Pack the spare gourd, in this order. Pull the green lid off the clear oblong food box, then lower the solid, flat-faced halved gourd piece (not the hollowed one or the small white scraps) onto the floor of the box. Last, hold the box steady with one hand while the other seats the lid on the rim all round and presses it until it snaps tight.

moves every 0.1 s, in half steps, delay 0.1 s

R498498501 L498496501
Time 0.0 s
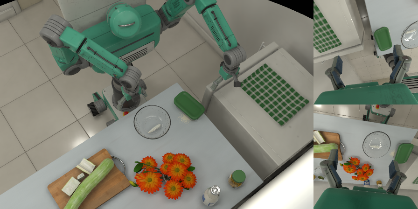C563 R480861434500600500585500553116e408777468 L588858460500600500415500447116e546784532

B496503504
B484509515
B471517528
B462522538
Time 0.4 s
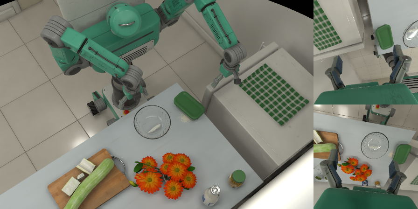C563 R482862438500600501583499555116e409777470 L589858467500600501417501445116e546784537

B459524540
B463521535
B474514525
B489505512
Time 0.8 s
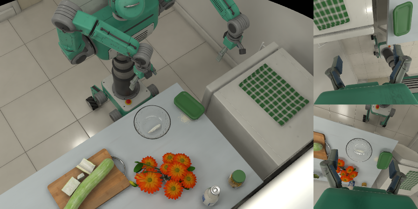C563 R493861464499600499577501564116e416777484 L596858505500600499423499436116e544784566

hold
hold
hold
hold
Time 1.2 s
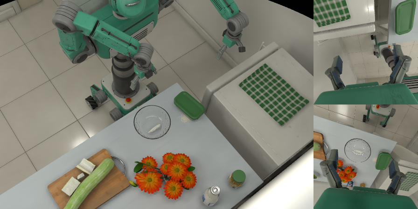C563 R492862462500600501576500565116e415777485 L595858504500600501424500435116e542784569

L504498514
R506496508
hold
hold
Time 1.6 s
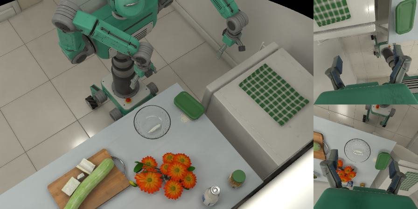C563 R493861464500600500576500565116e416777486 L595858506500600500424500435116e543784570

hold
R506506500506514493500e500508470 L480510484503500501500 B500500500
R517514499511526489500e496516443 L465526467504498505500
R522520495512532486500e496516443 L451542449507496506500
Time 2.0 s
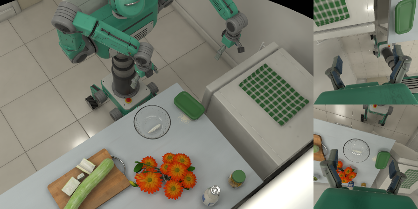C563 R495862464503600503580496560116e416778484 L593860504499600501424500435116e543784569

R521518498514532486500 L443552441507496506500
R518516501514530486500 L439554441507496506500
R519516503512532486500 L440554445508498508500
R520516502512532486500 L442558444508498508500
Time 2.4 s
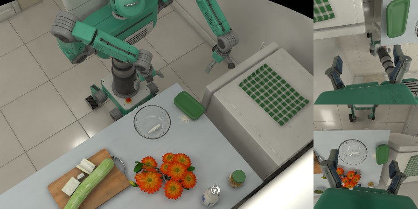C563 R500867463514598510591483538116e415780476 L581872491494600507426500433116e541789557

R522516502512530486500 L444560443505496507500
R520516502514532486500 L443562446505496507500
R519518505514532486500 L443560448505498507500e507550445
R519518505511530485500 L445562447505498507500e520556450
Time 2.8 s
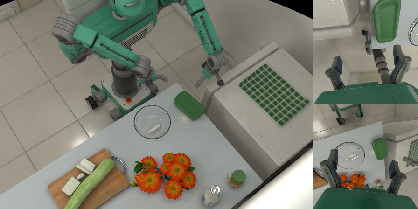C563 R504872464527595515595471512116e416781474 L569886478489599513428500431116e539798544

R519516505512530486500 L448564448505496507500e528560454
R520516507512532486500 L449564450505496507500e521564452
R520518507512532486500 L452560453504498505500e520566455
R518518506512532486500 L461548464503498503500e515558463
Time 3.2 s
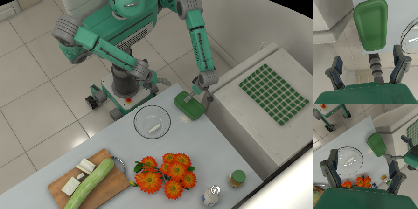C563 R509876464541590515591461487116e417781473 L557901466484597517429501429116e543811533

R518518506512532486500 L473532477502498504500e513544475
R518516508512530486500 L487514490e510526487
R519516509512530486500
R517518510512532486500
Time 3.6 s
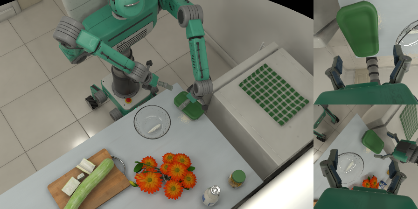C563 R513881465553584512581455462116e418782471 L552907461482597519430500429116e545819528

R516518508512532486482
R516520508512530486500 L500498504
R516520508514530486500
R516520508514532486500
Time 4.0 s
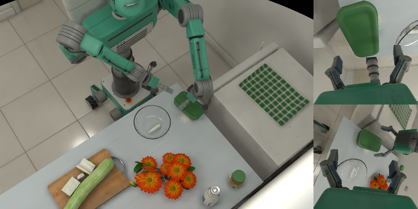C563 R517886466563577505564452440111e421784468 L552907462482597518430500429116e545819528

R517520510512532486500
R518520512512532486500
R518520512512530486500
R515522511512530486500
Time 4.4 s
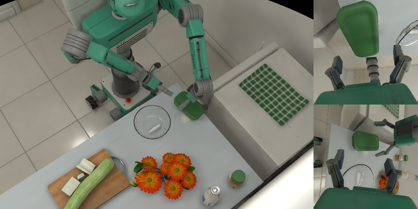C563 R521891468571570496541454422098e426788462 L552907462482597518430500429116e545819528

R515522511512532486500e539534469
R514524512512532486500e543536473
R514524514512530486500e548538474
R514522514512530486500e549540477
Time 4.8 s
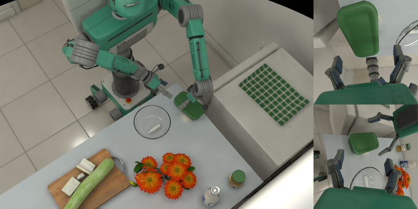C563 R524897469575564484517458411098e434795456 L552907462482597518430500429116e545819528

R512524514512532486500e553542482
R512524514512532486500e556544488
R513524516512530486500e558544493
R513524516512530486500e558544498
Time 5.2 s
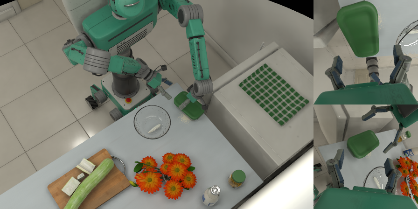C563 R527902472576558472490467406098e445804452 L552907461482597518430500429116e545819528

R511524515512532486500e557546502
R511524515512532486500e556548505
R510526518512532486500e557548507 L499496503
R510526518512532486500e554550510
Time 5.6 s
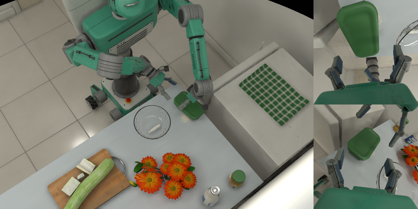C563 R530908475573554459465478409098e457813453 L552907462482597518430500429116e545819528

R510524518511530485500e550550511
R507526517512530486500e547548513
R507526517512532486500e545550514
R507526517510530487500
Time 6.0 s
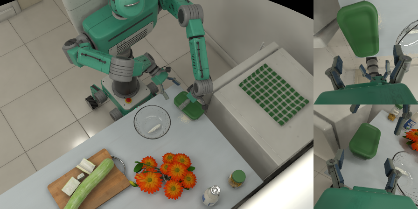C563 R532915478568551447442491419098e469823456 L552907462482597518430500429116e545819528

R507522517511526489500
R503512512506516493500
R500502504501506497500
hold
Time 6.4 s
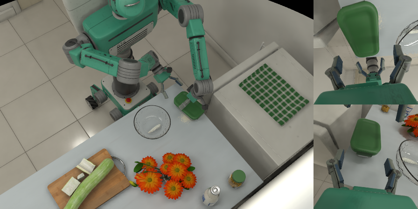C563 R533919481562550439430500429098e476832458 L552907462482597518430500429116e545819528

hold
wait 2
R498494501 L499496503
L497494503
hold
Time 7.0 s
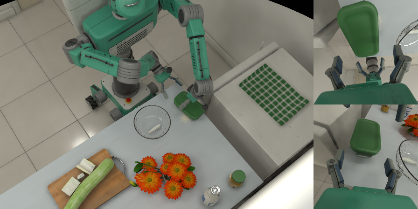C563 R533919480562550439430500429098e476832458 L552907462481597518430500429116e545819528

hold
hold
R506518498 L501526502
R514540492 L503554503
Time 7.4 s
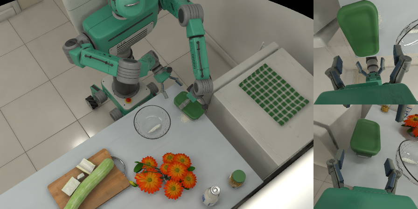C563 R533919480562550439430500429098e476832458 L552907462482597518430500429116e545819528

R521548483 L503564503
R526542478e502554473 L503556501
R527528476e496552469 L499550503
R527518471 L498542501e515532489
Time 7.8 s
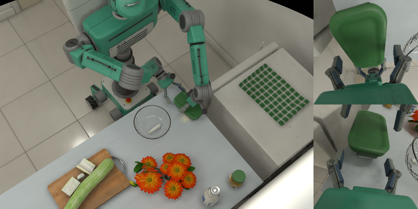C563 R539929476561550439430500429098e478842456 L553921462481596518430500429116e547825525

R526512474 L499522503e515522494
R522508480 Le507512497
R511502489 L497496503
R503498497
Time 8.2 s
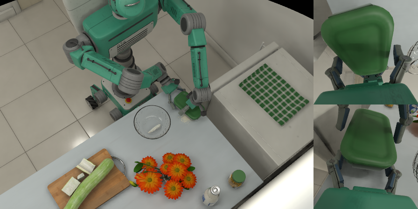C563 R544932471561550439430500429098e478846454 L553926462481597518430500429116e549829524

hold
R499498503500500500460 L498496501500500500460
R498498501500500500460 L498496501500500500460
R498496501500500500460 L499498503500500500460
L499498503
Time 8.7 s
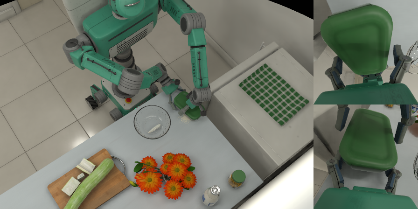C563 R544933470562550439430500429098e478846453 L553926462481597518430500429116e549829524

hold
R498498501500500500460 L498496501500500500460
R498498501500500500490 L498496501500500500490
R499498503500500500490 L498496501500500500490
R499498503500500500490 L499496503500500500490
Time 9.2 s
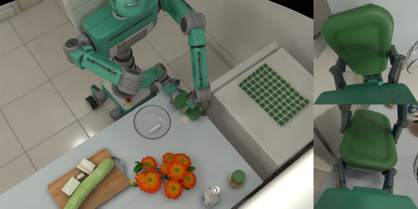C563 R544932470561550439430500429077e477846453 L553926462482597518430500429101e549829524

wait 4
L498490501501500502500
L496482502503500503500
L498476501
L499474503
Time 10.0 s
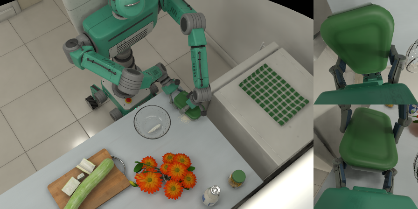C563 R544932470561550439430500429077e477846453 L553924462480596520430500429101e549829524

L499462503
L505450507497500497500
L525450524
L548458543
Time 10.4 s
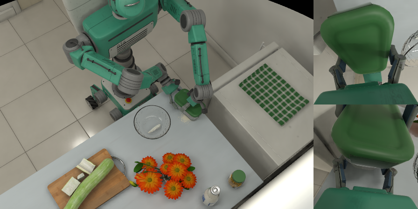C563 R544932470561550439430500429077e477846453 L553917462481596519430500429101e548824526

L564470555
L570480559
L571482561
L571480561
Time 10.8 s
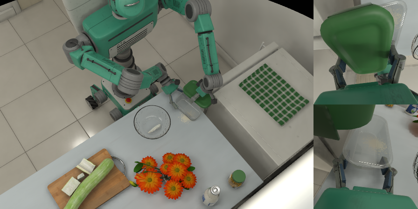C563 R544932471561550439430500429077e477846453 L566910473481597518430500429101e555816535

L570480559
L568482558
L568482558e540496539
L563482556
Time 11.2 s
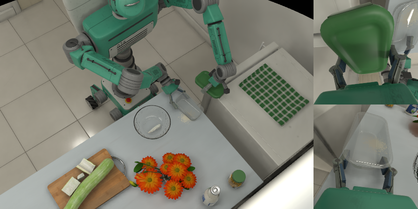C563 R544932471561550439430500429077e477846453 L582907486481597518430500429101e563811544

L549486545
L531488528
L514492514
hold
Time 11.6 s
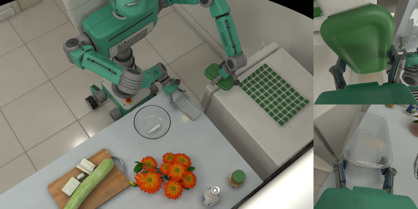C563 R545932471561550439430500429077e477846453 L594904496481596518430500429101e569810552

hold
hold
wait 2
L496496500
L495496498
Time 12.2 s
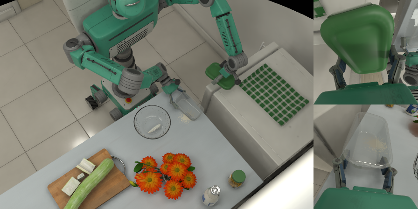C563 R545932471561550439430500429077e477846453 L595904496481596518430500429101e569810552

hold
hold
hold
R497498499499500498517
hold
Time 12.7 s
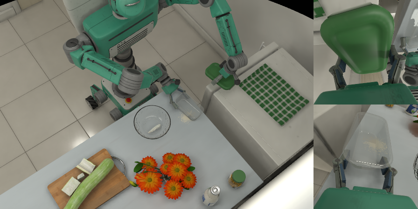C563 R544932471562550439430500429077e477846453 L594904496481596518430500429101e569810552

R498498501500500500500
hold
R498496501
hold
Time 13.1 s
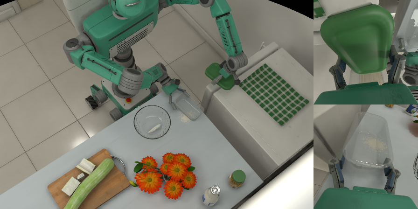C563 R544933471561550439430500429094e477846453 L594904496481596518430500429101e569810552

R489490509
R473480524
R465466534
R462452538503500501500
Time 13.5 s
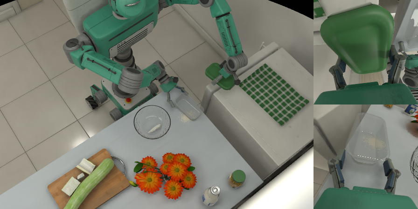C563 R541930474562550439430500429094e477845454 L594904496481596519430500429101e569810552

R464436533504500505500
R468418527506500510500
R465406515510498513491e449424482
R457408496512498514500 L496496502499500498500
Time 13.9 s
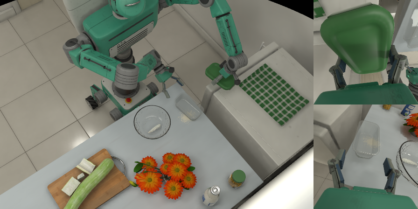C563 R534915481559556442430499428094e473835453 L594904496481596518430500429101e569810552

R446426470512498514500
R436454445512498512500
R429476428510498513500 L497496499
R426486422510498513500
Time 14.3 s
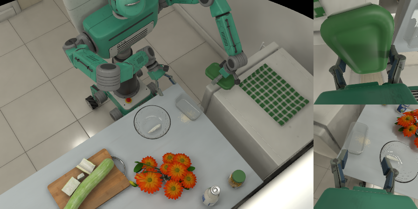C563 R522902473554566448432499427085e455822443 L594904496482597518430500429101e568809552

R426488422509498511500
R427490424509498511500
R427490424509498511500
R427492424509498511500
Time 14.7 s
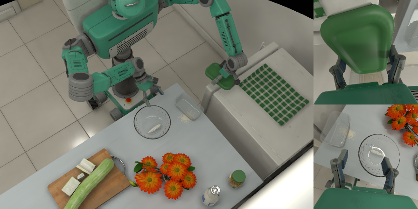C563 R506900456549574455434498425085e428820431 L594904496482597518430500429101e569809552

R428492426510498513500
R428490426510498513500
R428490426509500511500
R428494426509500511500
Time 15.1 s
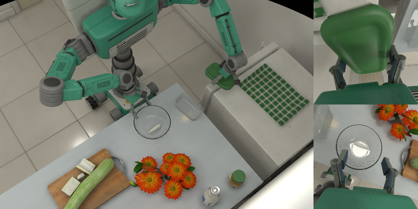C563 R490899439543582462435498424085e398823426 L594904496482597518430500429101e569809552

R429496428508498514500
R429498428508498514500
R427500429507498512500e418552511
R425500429509498511500
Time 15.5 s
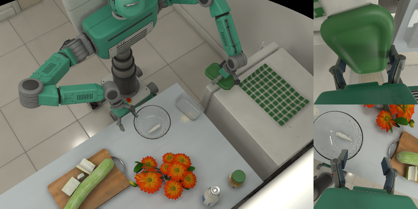C563 R473899422536588468437498423085e374831428 L594904496482597518430500429101e569810552

R427502429510498513500
R427504429508498514500
R428506431508498514500
R426508431508498514500
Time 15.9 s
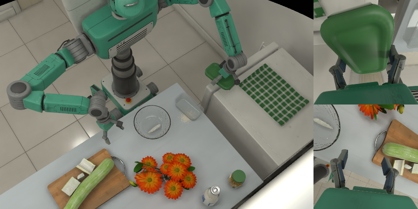C563 R457900406529593476439499421085e359843432 L594904496482597518430500429101e569810552

R426510431508498514500
R426512431507498512500
R424512432508498514500
R424512432508498514500
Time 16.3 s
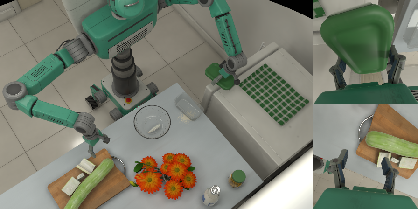C563 R440904391521596484440500420085e352850435 L594904496482597518430500429101e569810552

R426512431506500515500
R426514431506500515500
R427512433507498512500
R425512434507498512500
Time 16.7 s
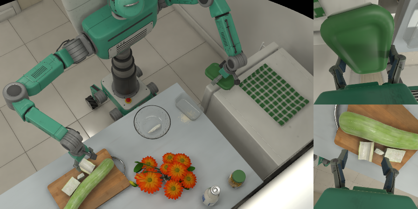C563 R423908375512599491441500419085e351852435 L594904496482597518430500429101e569810552

R426512431508498514500
R427512433508498514500
R437508444505498513500
R454504458504498509500
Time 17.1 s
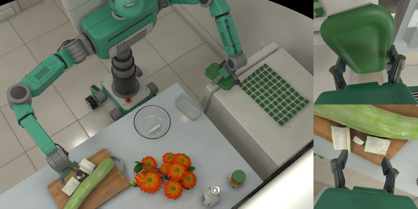C563 R407911360504600499443501418085e356849432 L594904495482597518430500429101e569810552

R472500475
hold
hold
R502494504499500503500
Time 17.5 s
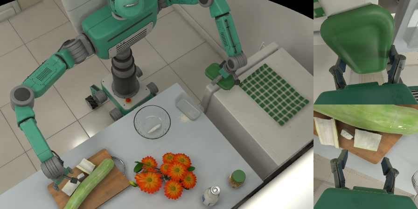C563 R402912355501600500444501417085e360848430 L594904496482597518430500429101e569810552

hold
hold
hold
hold
R500496506
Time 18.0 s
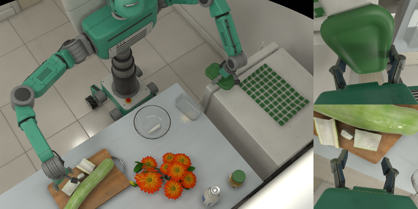C563 R402912355500600500444500417085e360848429 L594904496482597518430500429101e569810552

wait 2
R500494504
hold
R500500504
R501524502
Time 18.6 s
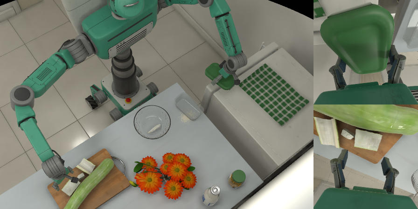C563 R402912355500600500444500417085e360848430 L594904496482597518430500429101e569810552

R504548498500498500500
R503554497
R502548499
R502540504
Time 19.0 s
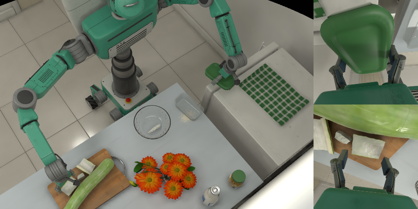C563 R402923354500600501444500417085e362850428 L594904495482597518430500429101e569810552

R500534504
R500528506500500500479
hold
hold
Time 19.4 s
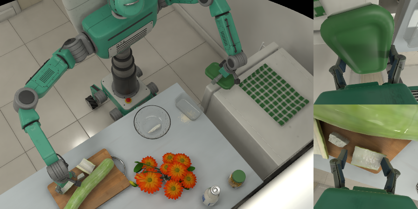C563 R403926354499600497444497417085e363851427 L594904496482597518430500429101e569810552

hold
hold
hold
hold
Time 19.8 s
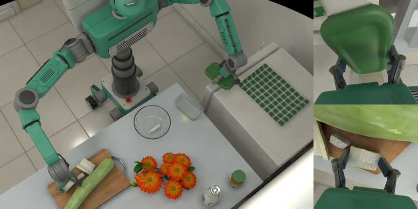C563 R403927354498600497444497417080e363851427 L594904496482597518430500429101e569810552

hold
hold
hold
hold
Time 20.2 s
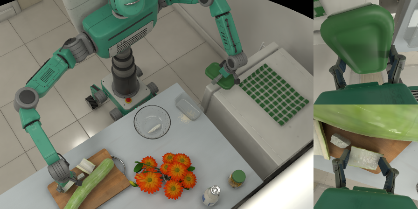C563 R403926355498600497444496417077e363851427 L594904496482597518430500429101e569810552

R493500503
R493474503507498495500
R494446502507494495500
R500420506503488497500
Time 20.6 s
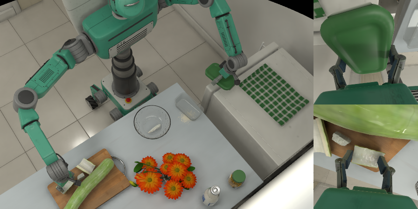C563 R402923354499600499445499417066e362851428 L594904495482597518430500429101e569810552

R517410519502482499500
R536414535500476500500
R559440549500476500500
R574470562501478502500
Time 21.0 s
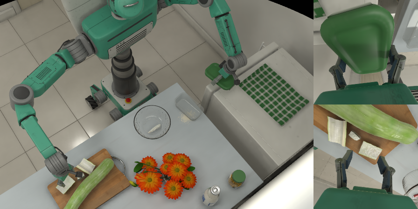C563 R408906358501600499458499409066e360846430 L594904495482597518430500429101e569810552

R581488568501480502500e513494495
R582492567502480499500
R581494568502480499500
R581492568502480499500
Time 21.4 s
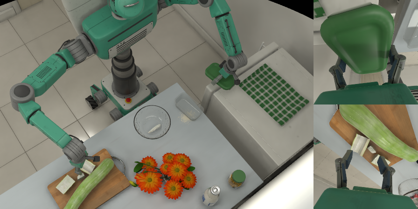C563 R425903373500600500473499404066e361844430 L594904496482597518430500429101e569810552

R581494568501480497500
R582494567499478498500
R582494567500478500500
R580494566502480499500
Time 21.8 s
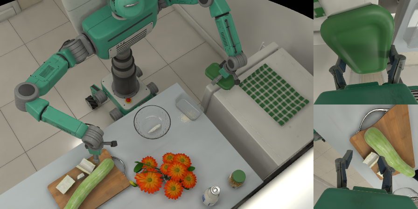C563 R443903387500600499489499401066e368839428 L594904496482597518430500429101e569810552

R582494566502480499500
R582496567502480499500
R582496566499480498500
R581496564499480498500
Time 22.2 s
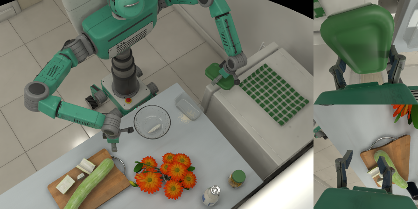C563 R462902401499600500504500400066e380833425 L594904496482597518430500429101e569810552

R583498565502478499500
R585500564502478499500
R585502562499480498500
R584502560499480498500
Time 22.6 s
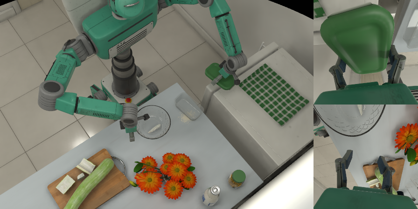C563 R480903414499600500521500402066e396828424 L594904496482597518430500429101e569810552

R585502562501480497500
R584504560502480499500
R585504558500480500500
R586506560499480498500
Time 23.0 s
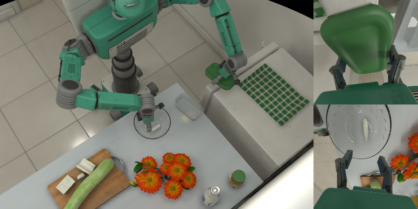C563 R499904427499600500535500407066e415826425 L594904496482597518430500429101e568810552

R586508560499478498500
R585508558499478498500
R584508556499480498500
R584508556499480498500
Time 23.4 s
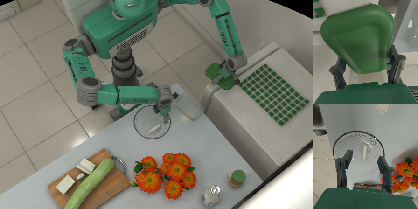C563 R519907440500600500550500413066e435827429 L594904496482597518430500429101e568809552

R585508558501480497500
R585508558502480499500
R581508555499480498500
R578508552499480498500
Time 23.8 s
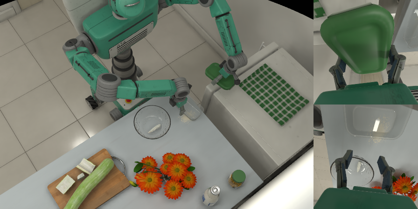C563 R538909452499600500563501422066e455832437 L594904496482597518430500429101e568809552

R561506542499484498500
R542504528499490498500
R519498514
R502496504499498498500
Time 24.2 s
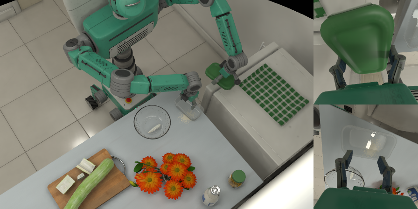C563 R551911460499600500571500429066e468837446 L595904496482597518430500429101e568809552

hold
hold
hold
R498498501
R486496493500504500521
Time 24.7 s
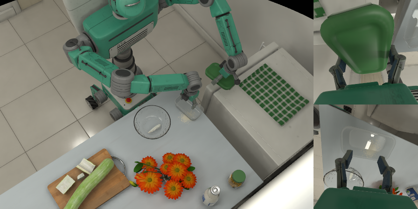C563 R551911460500600500571500430066e468837446 L594904496482597518430500429101e568809552

R463492479500510500500
R439488463500516500500
R419486451502520499500
R410486446502522499500
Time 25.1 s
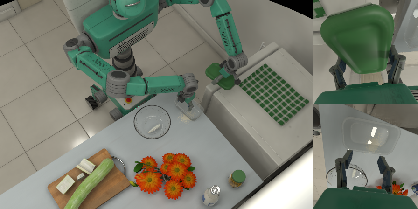C563 R544910456500600499566500425066e462834442 L595904496482597518430500429101e568809552

R410486445500524500500
R410486445500524500500
R409486443501524502500
R410486445501524502500
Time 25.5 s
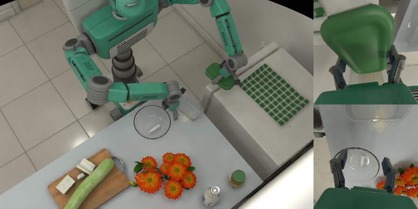C563 R524908444501600500552499414087e443829432 L594904496482597518430500429101e568809552

R410486445501522502500
R410486445501522502500
R411488444499524503500
R412490446498524501500
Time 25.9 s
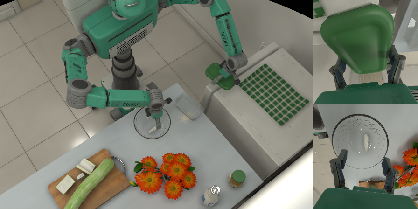C563 R505905431501600500536500407087e422827426 L594904496482597518430500429101e569809552

R413490443500524500500
R411492442501524502500
R413496443499524503500
R415498442498524501500
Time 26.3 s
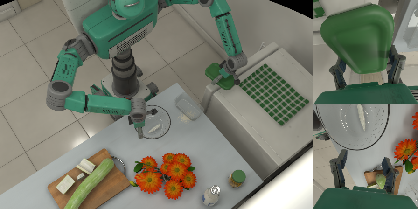C563 R485904418501600500518500402087e402827424 L594904496482597518430500429101e569810552

R415498442501524502500
R415500442501522502500
R417502441498522501500
R414504440498524501500
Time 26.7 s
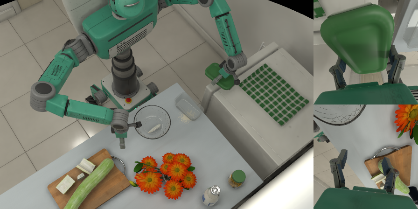C563 R466904405501600500500500400087e385832425 L594904496482597518430500429101e569810552

R416504440499524503500
R417506441499524503500
R419508441498524501500
R419508441500524500500
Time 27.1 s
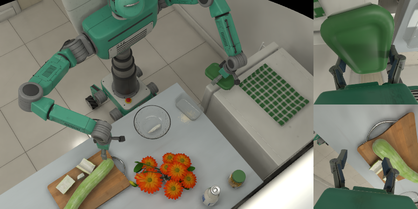C563 R447906391501600500482500402087e371838427 L594904496482597518430500429101e569810552

R419508441500524500500
R419508441499522503500
R418508439499522503500
R418508439498524501500
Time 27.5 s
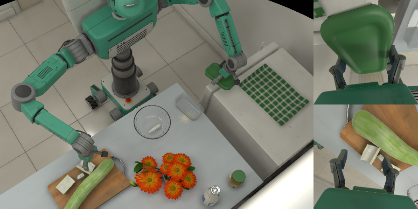C563 R429909378501600501464501407087e362844430 L594904496482597518430500429101e569810552

R419508441498524501500
R419506441499524503500
R421506442499522503500
R432506451498520501500
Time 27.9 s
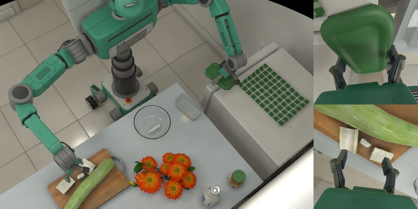C563 R411912364501600501448501415087e358848431 L594904496482597518430500429101e569810552

R448504463498514501500
R469500478498508501500
R489496494
hold
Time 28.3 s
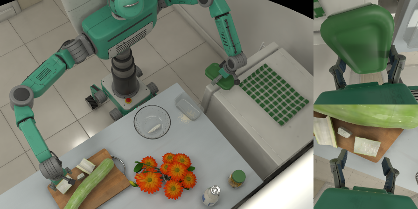C563 R399914355501600501439501421087e359849430 L594904496482597518430500429101e569810552

hold
hold
hold
R503522501
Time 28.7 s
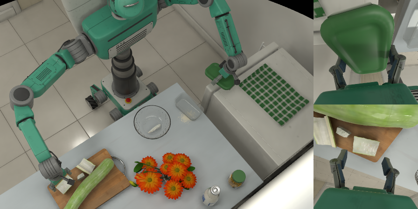C563 R399913355501600500438500421087e359849430 L594904496482597518430500429101e569810552

R504546500
R503552501500498500500
R503544503
R502538504
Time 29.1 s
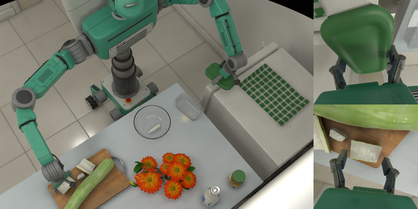C563 R399923354500600500439501421087e361851429 L594904496482597518430500429101e569810552

R500532504
R500518504
R500502504
hold
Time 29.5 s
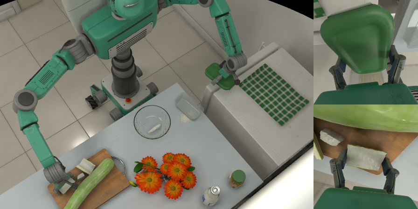C563 R399930354500600500439500421087e362853428 L594904495482597518430500429101e569810552

R500494504498500501477
hold
R499496503500500500500
hold
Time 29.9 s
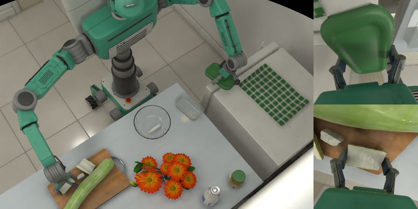C563 R399930354500600500439500421080e361853428 L594904496482597518430500429101e569810552

hold
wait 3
R500474504
R500454504
R500448504
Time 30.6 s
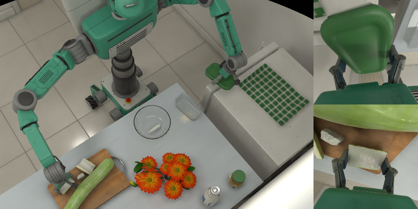C563 R399928354500600500439500421079e361852428 L594904495482597518430500429101e569810552

R500454504
R502470504
hold
hold
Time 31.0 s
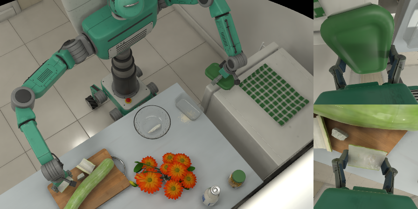C563 R399920354500600500439500421079e360850429 L594904496482597518430500429101e569810552

hold
R502468504500494500500
R506438508500488500500
R528424525500480500500
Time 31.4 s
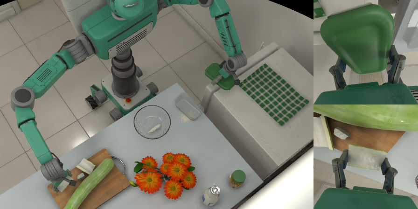C563 R400916354501600500442500419079e360850429 L594904495482597518430500429101e569810552

R548430543500474500500
R566454555501474502500
R578478563501478502500
R584490567500478500500
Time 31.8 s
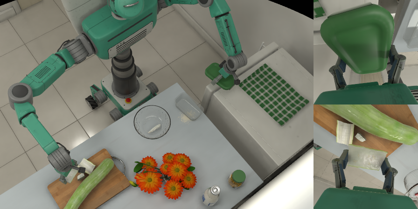C563 R411904363500600500457499410079e359846431 L594904496482597518430500429101e569810552

R582492567501478497500
R582494567501478497500
R584494567502480499500
R585494569502480499500
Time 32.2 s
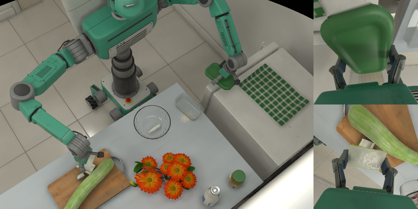C563 R430903377500600499473499404079e362842430 L594904496482597518430500429101e569810552

R584492567500478500500
R582492567500478500500
R584494567501478497500e552482485
R584494567501478497500
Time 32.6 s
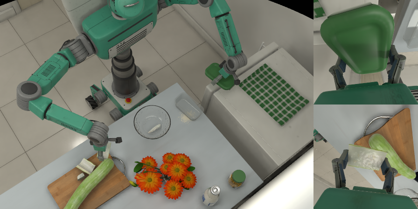C563 R448902391499600499489499401079e371836428 L594904496482597518430500429101e569810552

R584496567501480497500
R586496566500480500500
R585498564500478500500
R585498564501478497500
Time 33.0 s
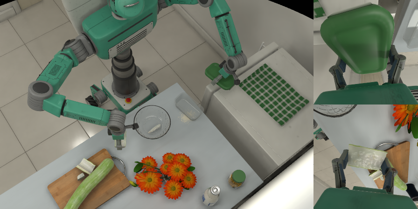C563 R467902405499600499506499400079e385831425 L594904496482597518430500429101e569810552

R585498564501478497500
R585500562500478500500
R586502561499480498500
R587504563501480497500
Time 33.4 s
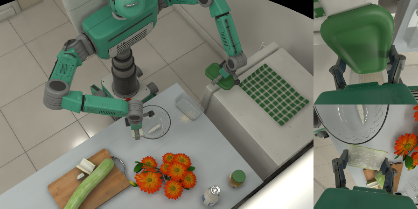C563 R486903418499600499522500403079e402826425 L594904496482597518430500429101e569810552

R586504561501478497500
R587504559500478500500
R586506561500478500500
R586506561499478498500
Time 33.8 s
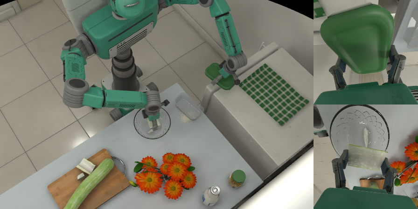C563 R506905431499600500538500407079e422825427 L594904496482597518430500429101e568810552

R587506559499478498500
R587508559499480498500
R585508558501480497500
R585506558501478497500
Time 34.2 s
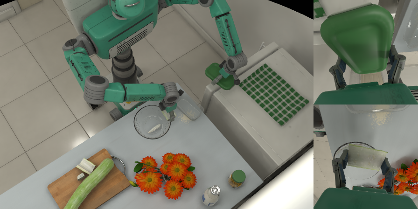C563 R525907444499600500553500415079e442828432 L594904496482597518430500429101e568809552

R585508558499478498500
R585508558499480498500
R579506554499480498500
R563504541499484498500
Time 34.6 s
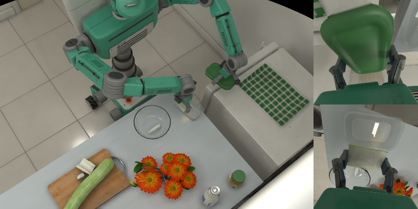C563 R545910457500600500566501425079e461834441 L594904496482597518430500429101e568809552

R542502528499490498500
R519498514499494498500
hold
hold
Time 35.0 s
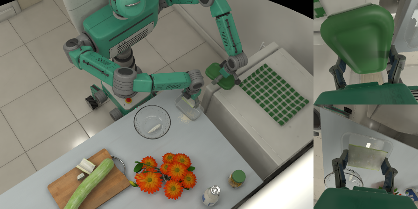C563 R553911462500600500571500430079e471838449 L595904496482597518430500429101e568809552

hold
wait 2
R497498497
R496498495
hold
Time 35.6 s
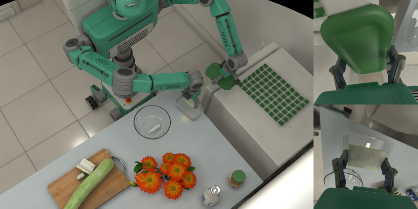C563 R553911462500600500571500430079e470838448 L594904496482597518430500429101e568809552

R496496500
hold
hold
R498520501
R498546501
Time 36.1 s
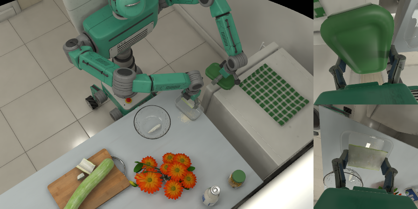C563 R553911461500600500571500430079e470838448 L594904496482597518430500429101e568809552

R498558501
R496556502
R496554502
R496548502
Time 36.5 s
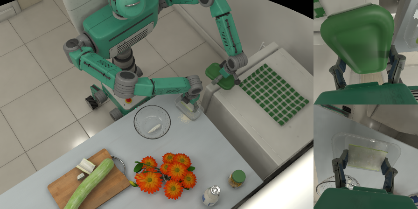C563 R553923461500600500571500430079e472844448 L595904496482597518430500429101e568809552

R497534499
R496522500499500498514
R496508502499500498505
R496500502500500500500
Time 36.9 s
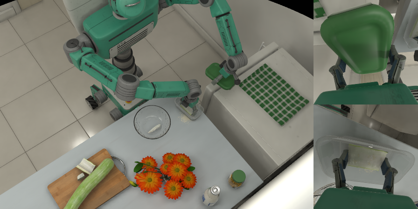C563 R553932461500600500571500430079e473849447 L595904496482597518430500429101e568809552

hold
hold
hold
hold
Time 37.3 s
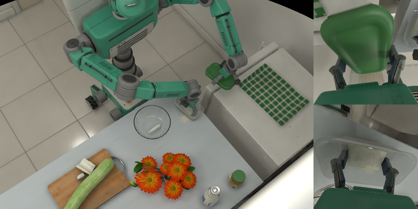C563 R553932461500600500571500430084e473850447 L595904496482597518430500429101e568809552

hold
R498472501
R498446501
R496434502
R494438502499502498500
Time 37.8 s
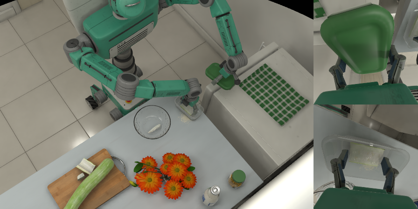C563 R553927462500600500571500430084e473847447 L595904496482597518430500429101e568809552

R493452503501512491500
R490466506501522482500
R489474509502526478500
R489476509502528478514e471464488
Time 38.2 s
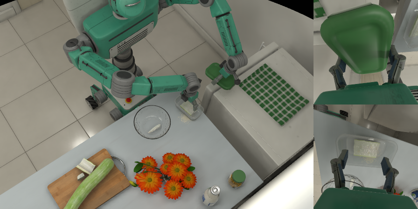C563 R552917463507600499564495424084e468839445 L595904496482597518430500429101e568810552

R489482509502528478500
R488486512499528477500
R484490513501528476500
R483490516501528476500
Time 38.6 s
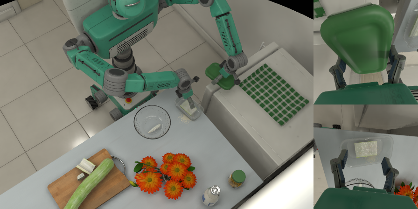C563 R550913465524597496545485412093e461830443 L594904496482597518430500429101e568809552

R481492517501528476500
R481494521502528478500
R477496523502528478500
R475498523501530476500
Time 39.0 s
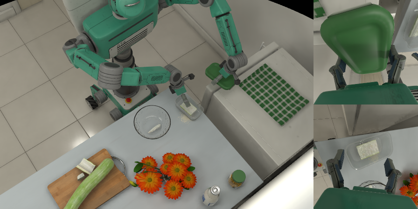C563 R547912468540591490522480405098e457820446 L594904496482597518430500429101e568810552

R473500524501530476500e505480522
R475504523500528478500e508496508
R478504520500528478500
R479506517501530476500
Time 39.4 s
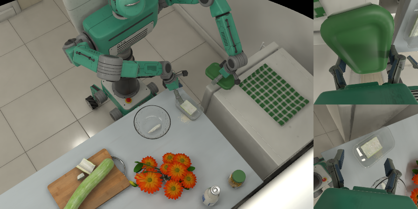C563 R542913474552583479497478403098e457814451 L594904496482597518430500429101e569809552

R481508517501530476500
R483508516501528476500
R485508515501528476500
R486512512501530476500
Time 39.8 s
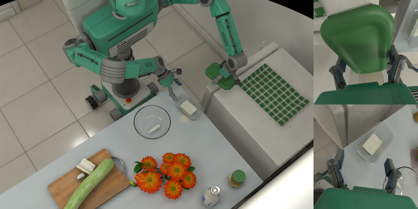C563 R538915477560573467472481406098e461819450 L594904496482597518430500429101e569809552

R487514510501530476500
R487514510499528477500
R488516507499528477500
R490518506499528477500
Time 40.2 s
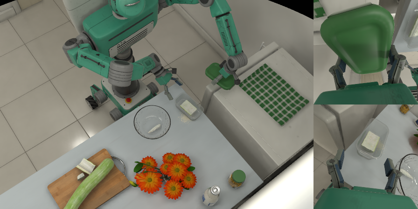C563 R535918480563562454449488415098e468827452 L594904496482597518430500429101e569809552

R491520504499528477500
R493520503500526478500
R494512502499516487500
R496502502500506496500
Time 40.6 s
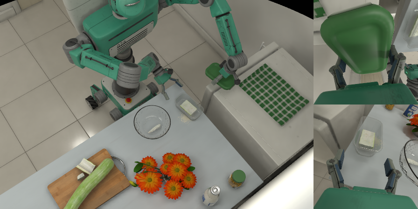C563 R534923481562551440431499427098e477838456 L595904496482597518430500429101e569809552

hold
hold
R510514487
R523532473
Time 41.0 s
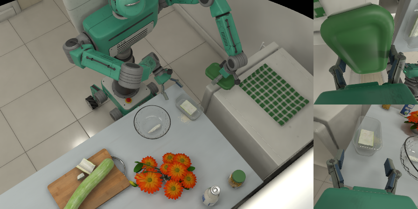C563 R534924481561550439429500429098e477839456 L594904496482597518430500429101e568809552

R529534466e501520493
R529524466
R527516471
R524510475500500500500
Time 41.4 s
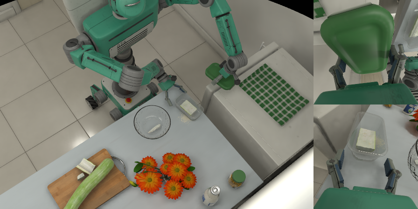C563 R540931474561550439429500429098e478843455 L595904496482597518430500429101e568810552

R513504484
hold
R496496502
R496496502500500500460
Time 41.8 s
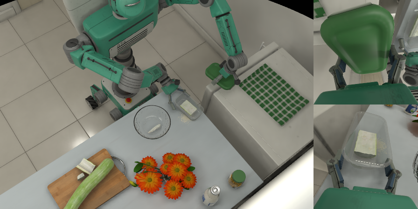C563 R544933470561550439429500429098e478845454 L595904496482597518430500429101e568810552

R498496501500500500460
R498496501500500500460
hold
hold
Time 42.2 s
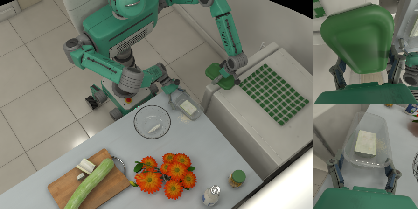C563 R544932470561550439429500429094e478845454 L594904496482597518430500429101e568810552

R497498499499500498460
R497498499499500498490
R496498502500500500490
R496498502500500500490
hold
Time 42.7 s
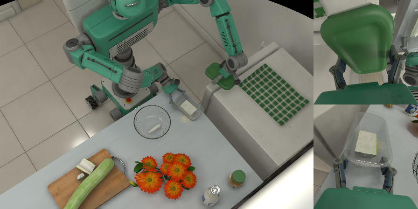C563 R544932470561550438429500429076e478845454 L594904496482597518430500429101e568810552

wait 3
L478502483501500502500
L457508466
R497498499 L442512449501500502500
L433514437500500504500
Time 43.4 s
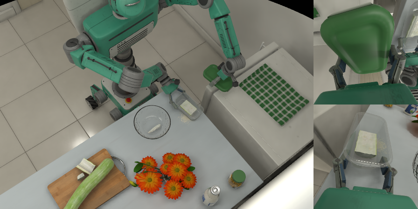C563 R544932471561550438429500429076e478845454 L590905492481596519430500429101e567811549

L427518433500498504500
L425518434500498504500
L425516436
L427516435500500504500
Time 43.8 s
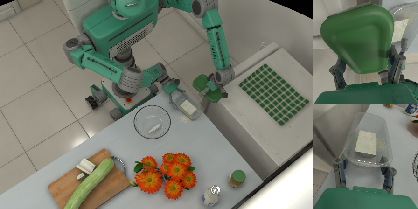C563 R544932471561550438429500429076e478845455 L575910478478596519430498428101e560817538

L428518437498498505500
L433520443498498505500
L447522461
L463524479499500503500
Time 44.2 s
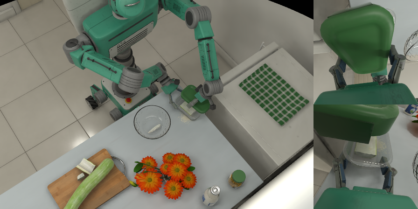C563 R544932471561550439429500429076e478845455 L560914464474595519431496428101e554825528

L475524493499500503500
L483522501499500503500
L491512504499500503500
hold
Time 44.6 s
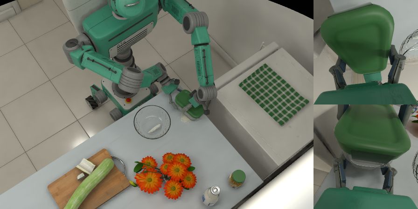C563 R544932471561550439429500429076e478845455 L554920461473594519431494428101e552829525

hold
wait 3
L501498502
hold
L499498503
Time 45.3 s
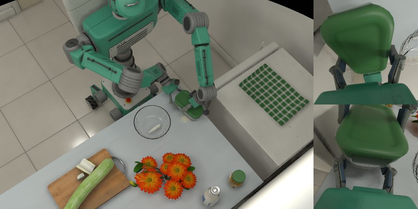C563 R544932470561550439429500429076e478845455 L554921462472594518431493428101e552829525

hold
hold
L498502501
L496506502
L493508503498500501500
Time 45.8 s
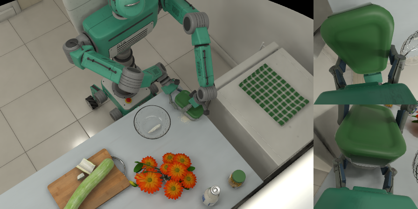C563 R544932470561550438429500429076e478845455 L554921462472594518431494428101e552829525

L488506503
L487504501
L487502501
L490504502502500495500
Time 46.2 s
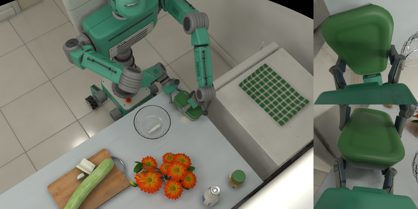C563 R544932470561549438429500430076e478845455 L552923462472594517431493428101e552830525

L494506502502500490500
L496508502502500490500
L499506503503500492500
L499504503
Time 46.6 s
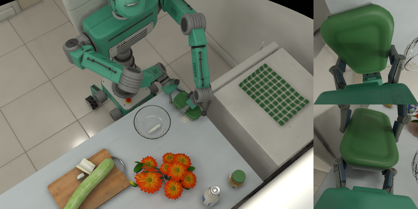C563 R543932470561550438429500430076e478845455 L552925462478596519431499428100e549829524

hold
L498500501
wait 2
L501504502
L501510502
L501516502
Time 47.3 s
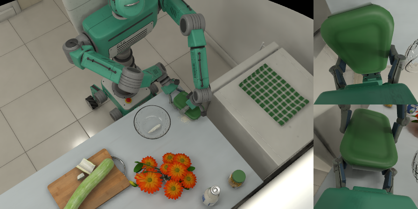C563 R544932470561550438429500430076e478845455 L552925462479596520431500428100e548830523

L501518502500500500500
L501518502
hold
hold
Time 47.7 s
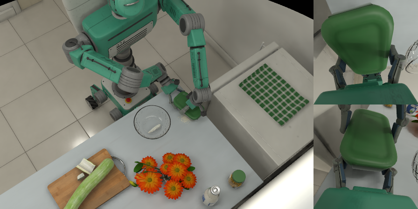C563 R544932470561550438429500430076e478845454 L553926462480596519431500428101e548830523

L501510502502500499500
R501498502500500500522 L501502502501500497515
hold
hold
hold
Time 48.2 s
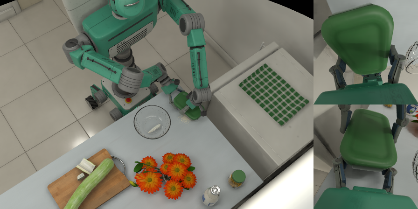C563 R544932470561550438429500430076e478845455 L553926462481596519431500428100e548829523

hold
hold
R498498501
hold
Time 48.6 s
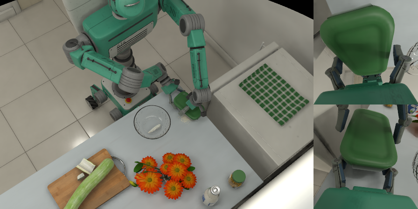C563 R544932470561550438429500430089e478845455 L553926462481596519431501428116e548830523

R494496502 L499492503
R483488516500498500500 L499472503e507494506
R469476530 L498450501
R461466536500498500500 L500430500
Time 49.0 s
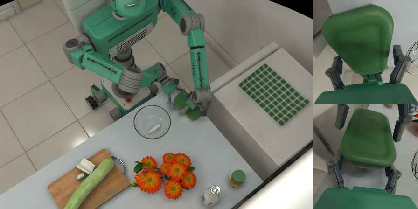C563 R542932472561550439430500429099e478844455 L553924462481596519431501428116e548828524

R458458539 L502418499
R456442540e490458508 L505408496
R459430541e487450510 L505408496
R468436533e485458506 L505424496
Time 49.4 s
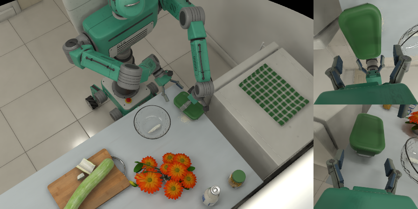C563 R533923480562550440430500428099e476837456 L554907461481596519431501428116e547821527

R478454520 L501450497
R490474508 L502474499
L500490500
hold
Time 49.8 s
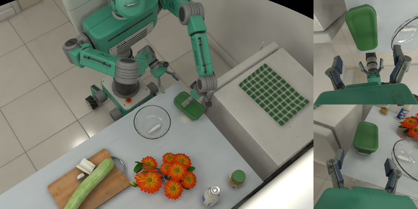C563 R528912485562550440430500428098e474830457 L555895460481596519431501428116e546818529

hold
hold
hold
R499498503
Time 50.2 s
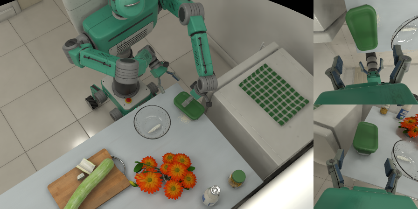C563 R529912485562550440430500428099e474830457 L555895460481596519431501428116e546818529

hold
R499498503
hold
hold
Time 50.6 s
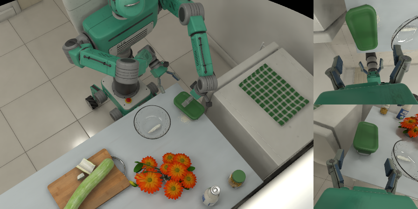C563 R529913485562550439430500428099e474830457 L555895460481596519431501428116e546818529

done
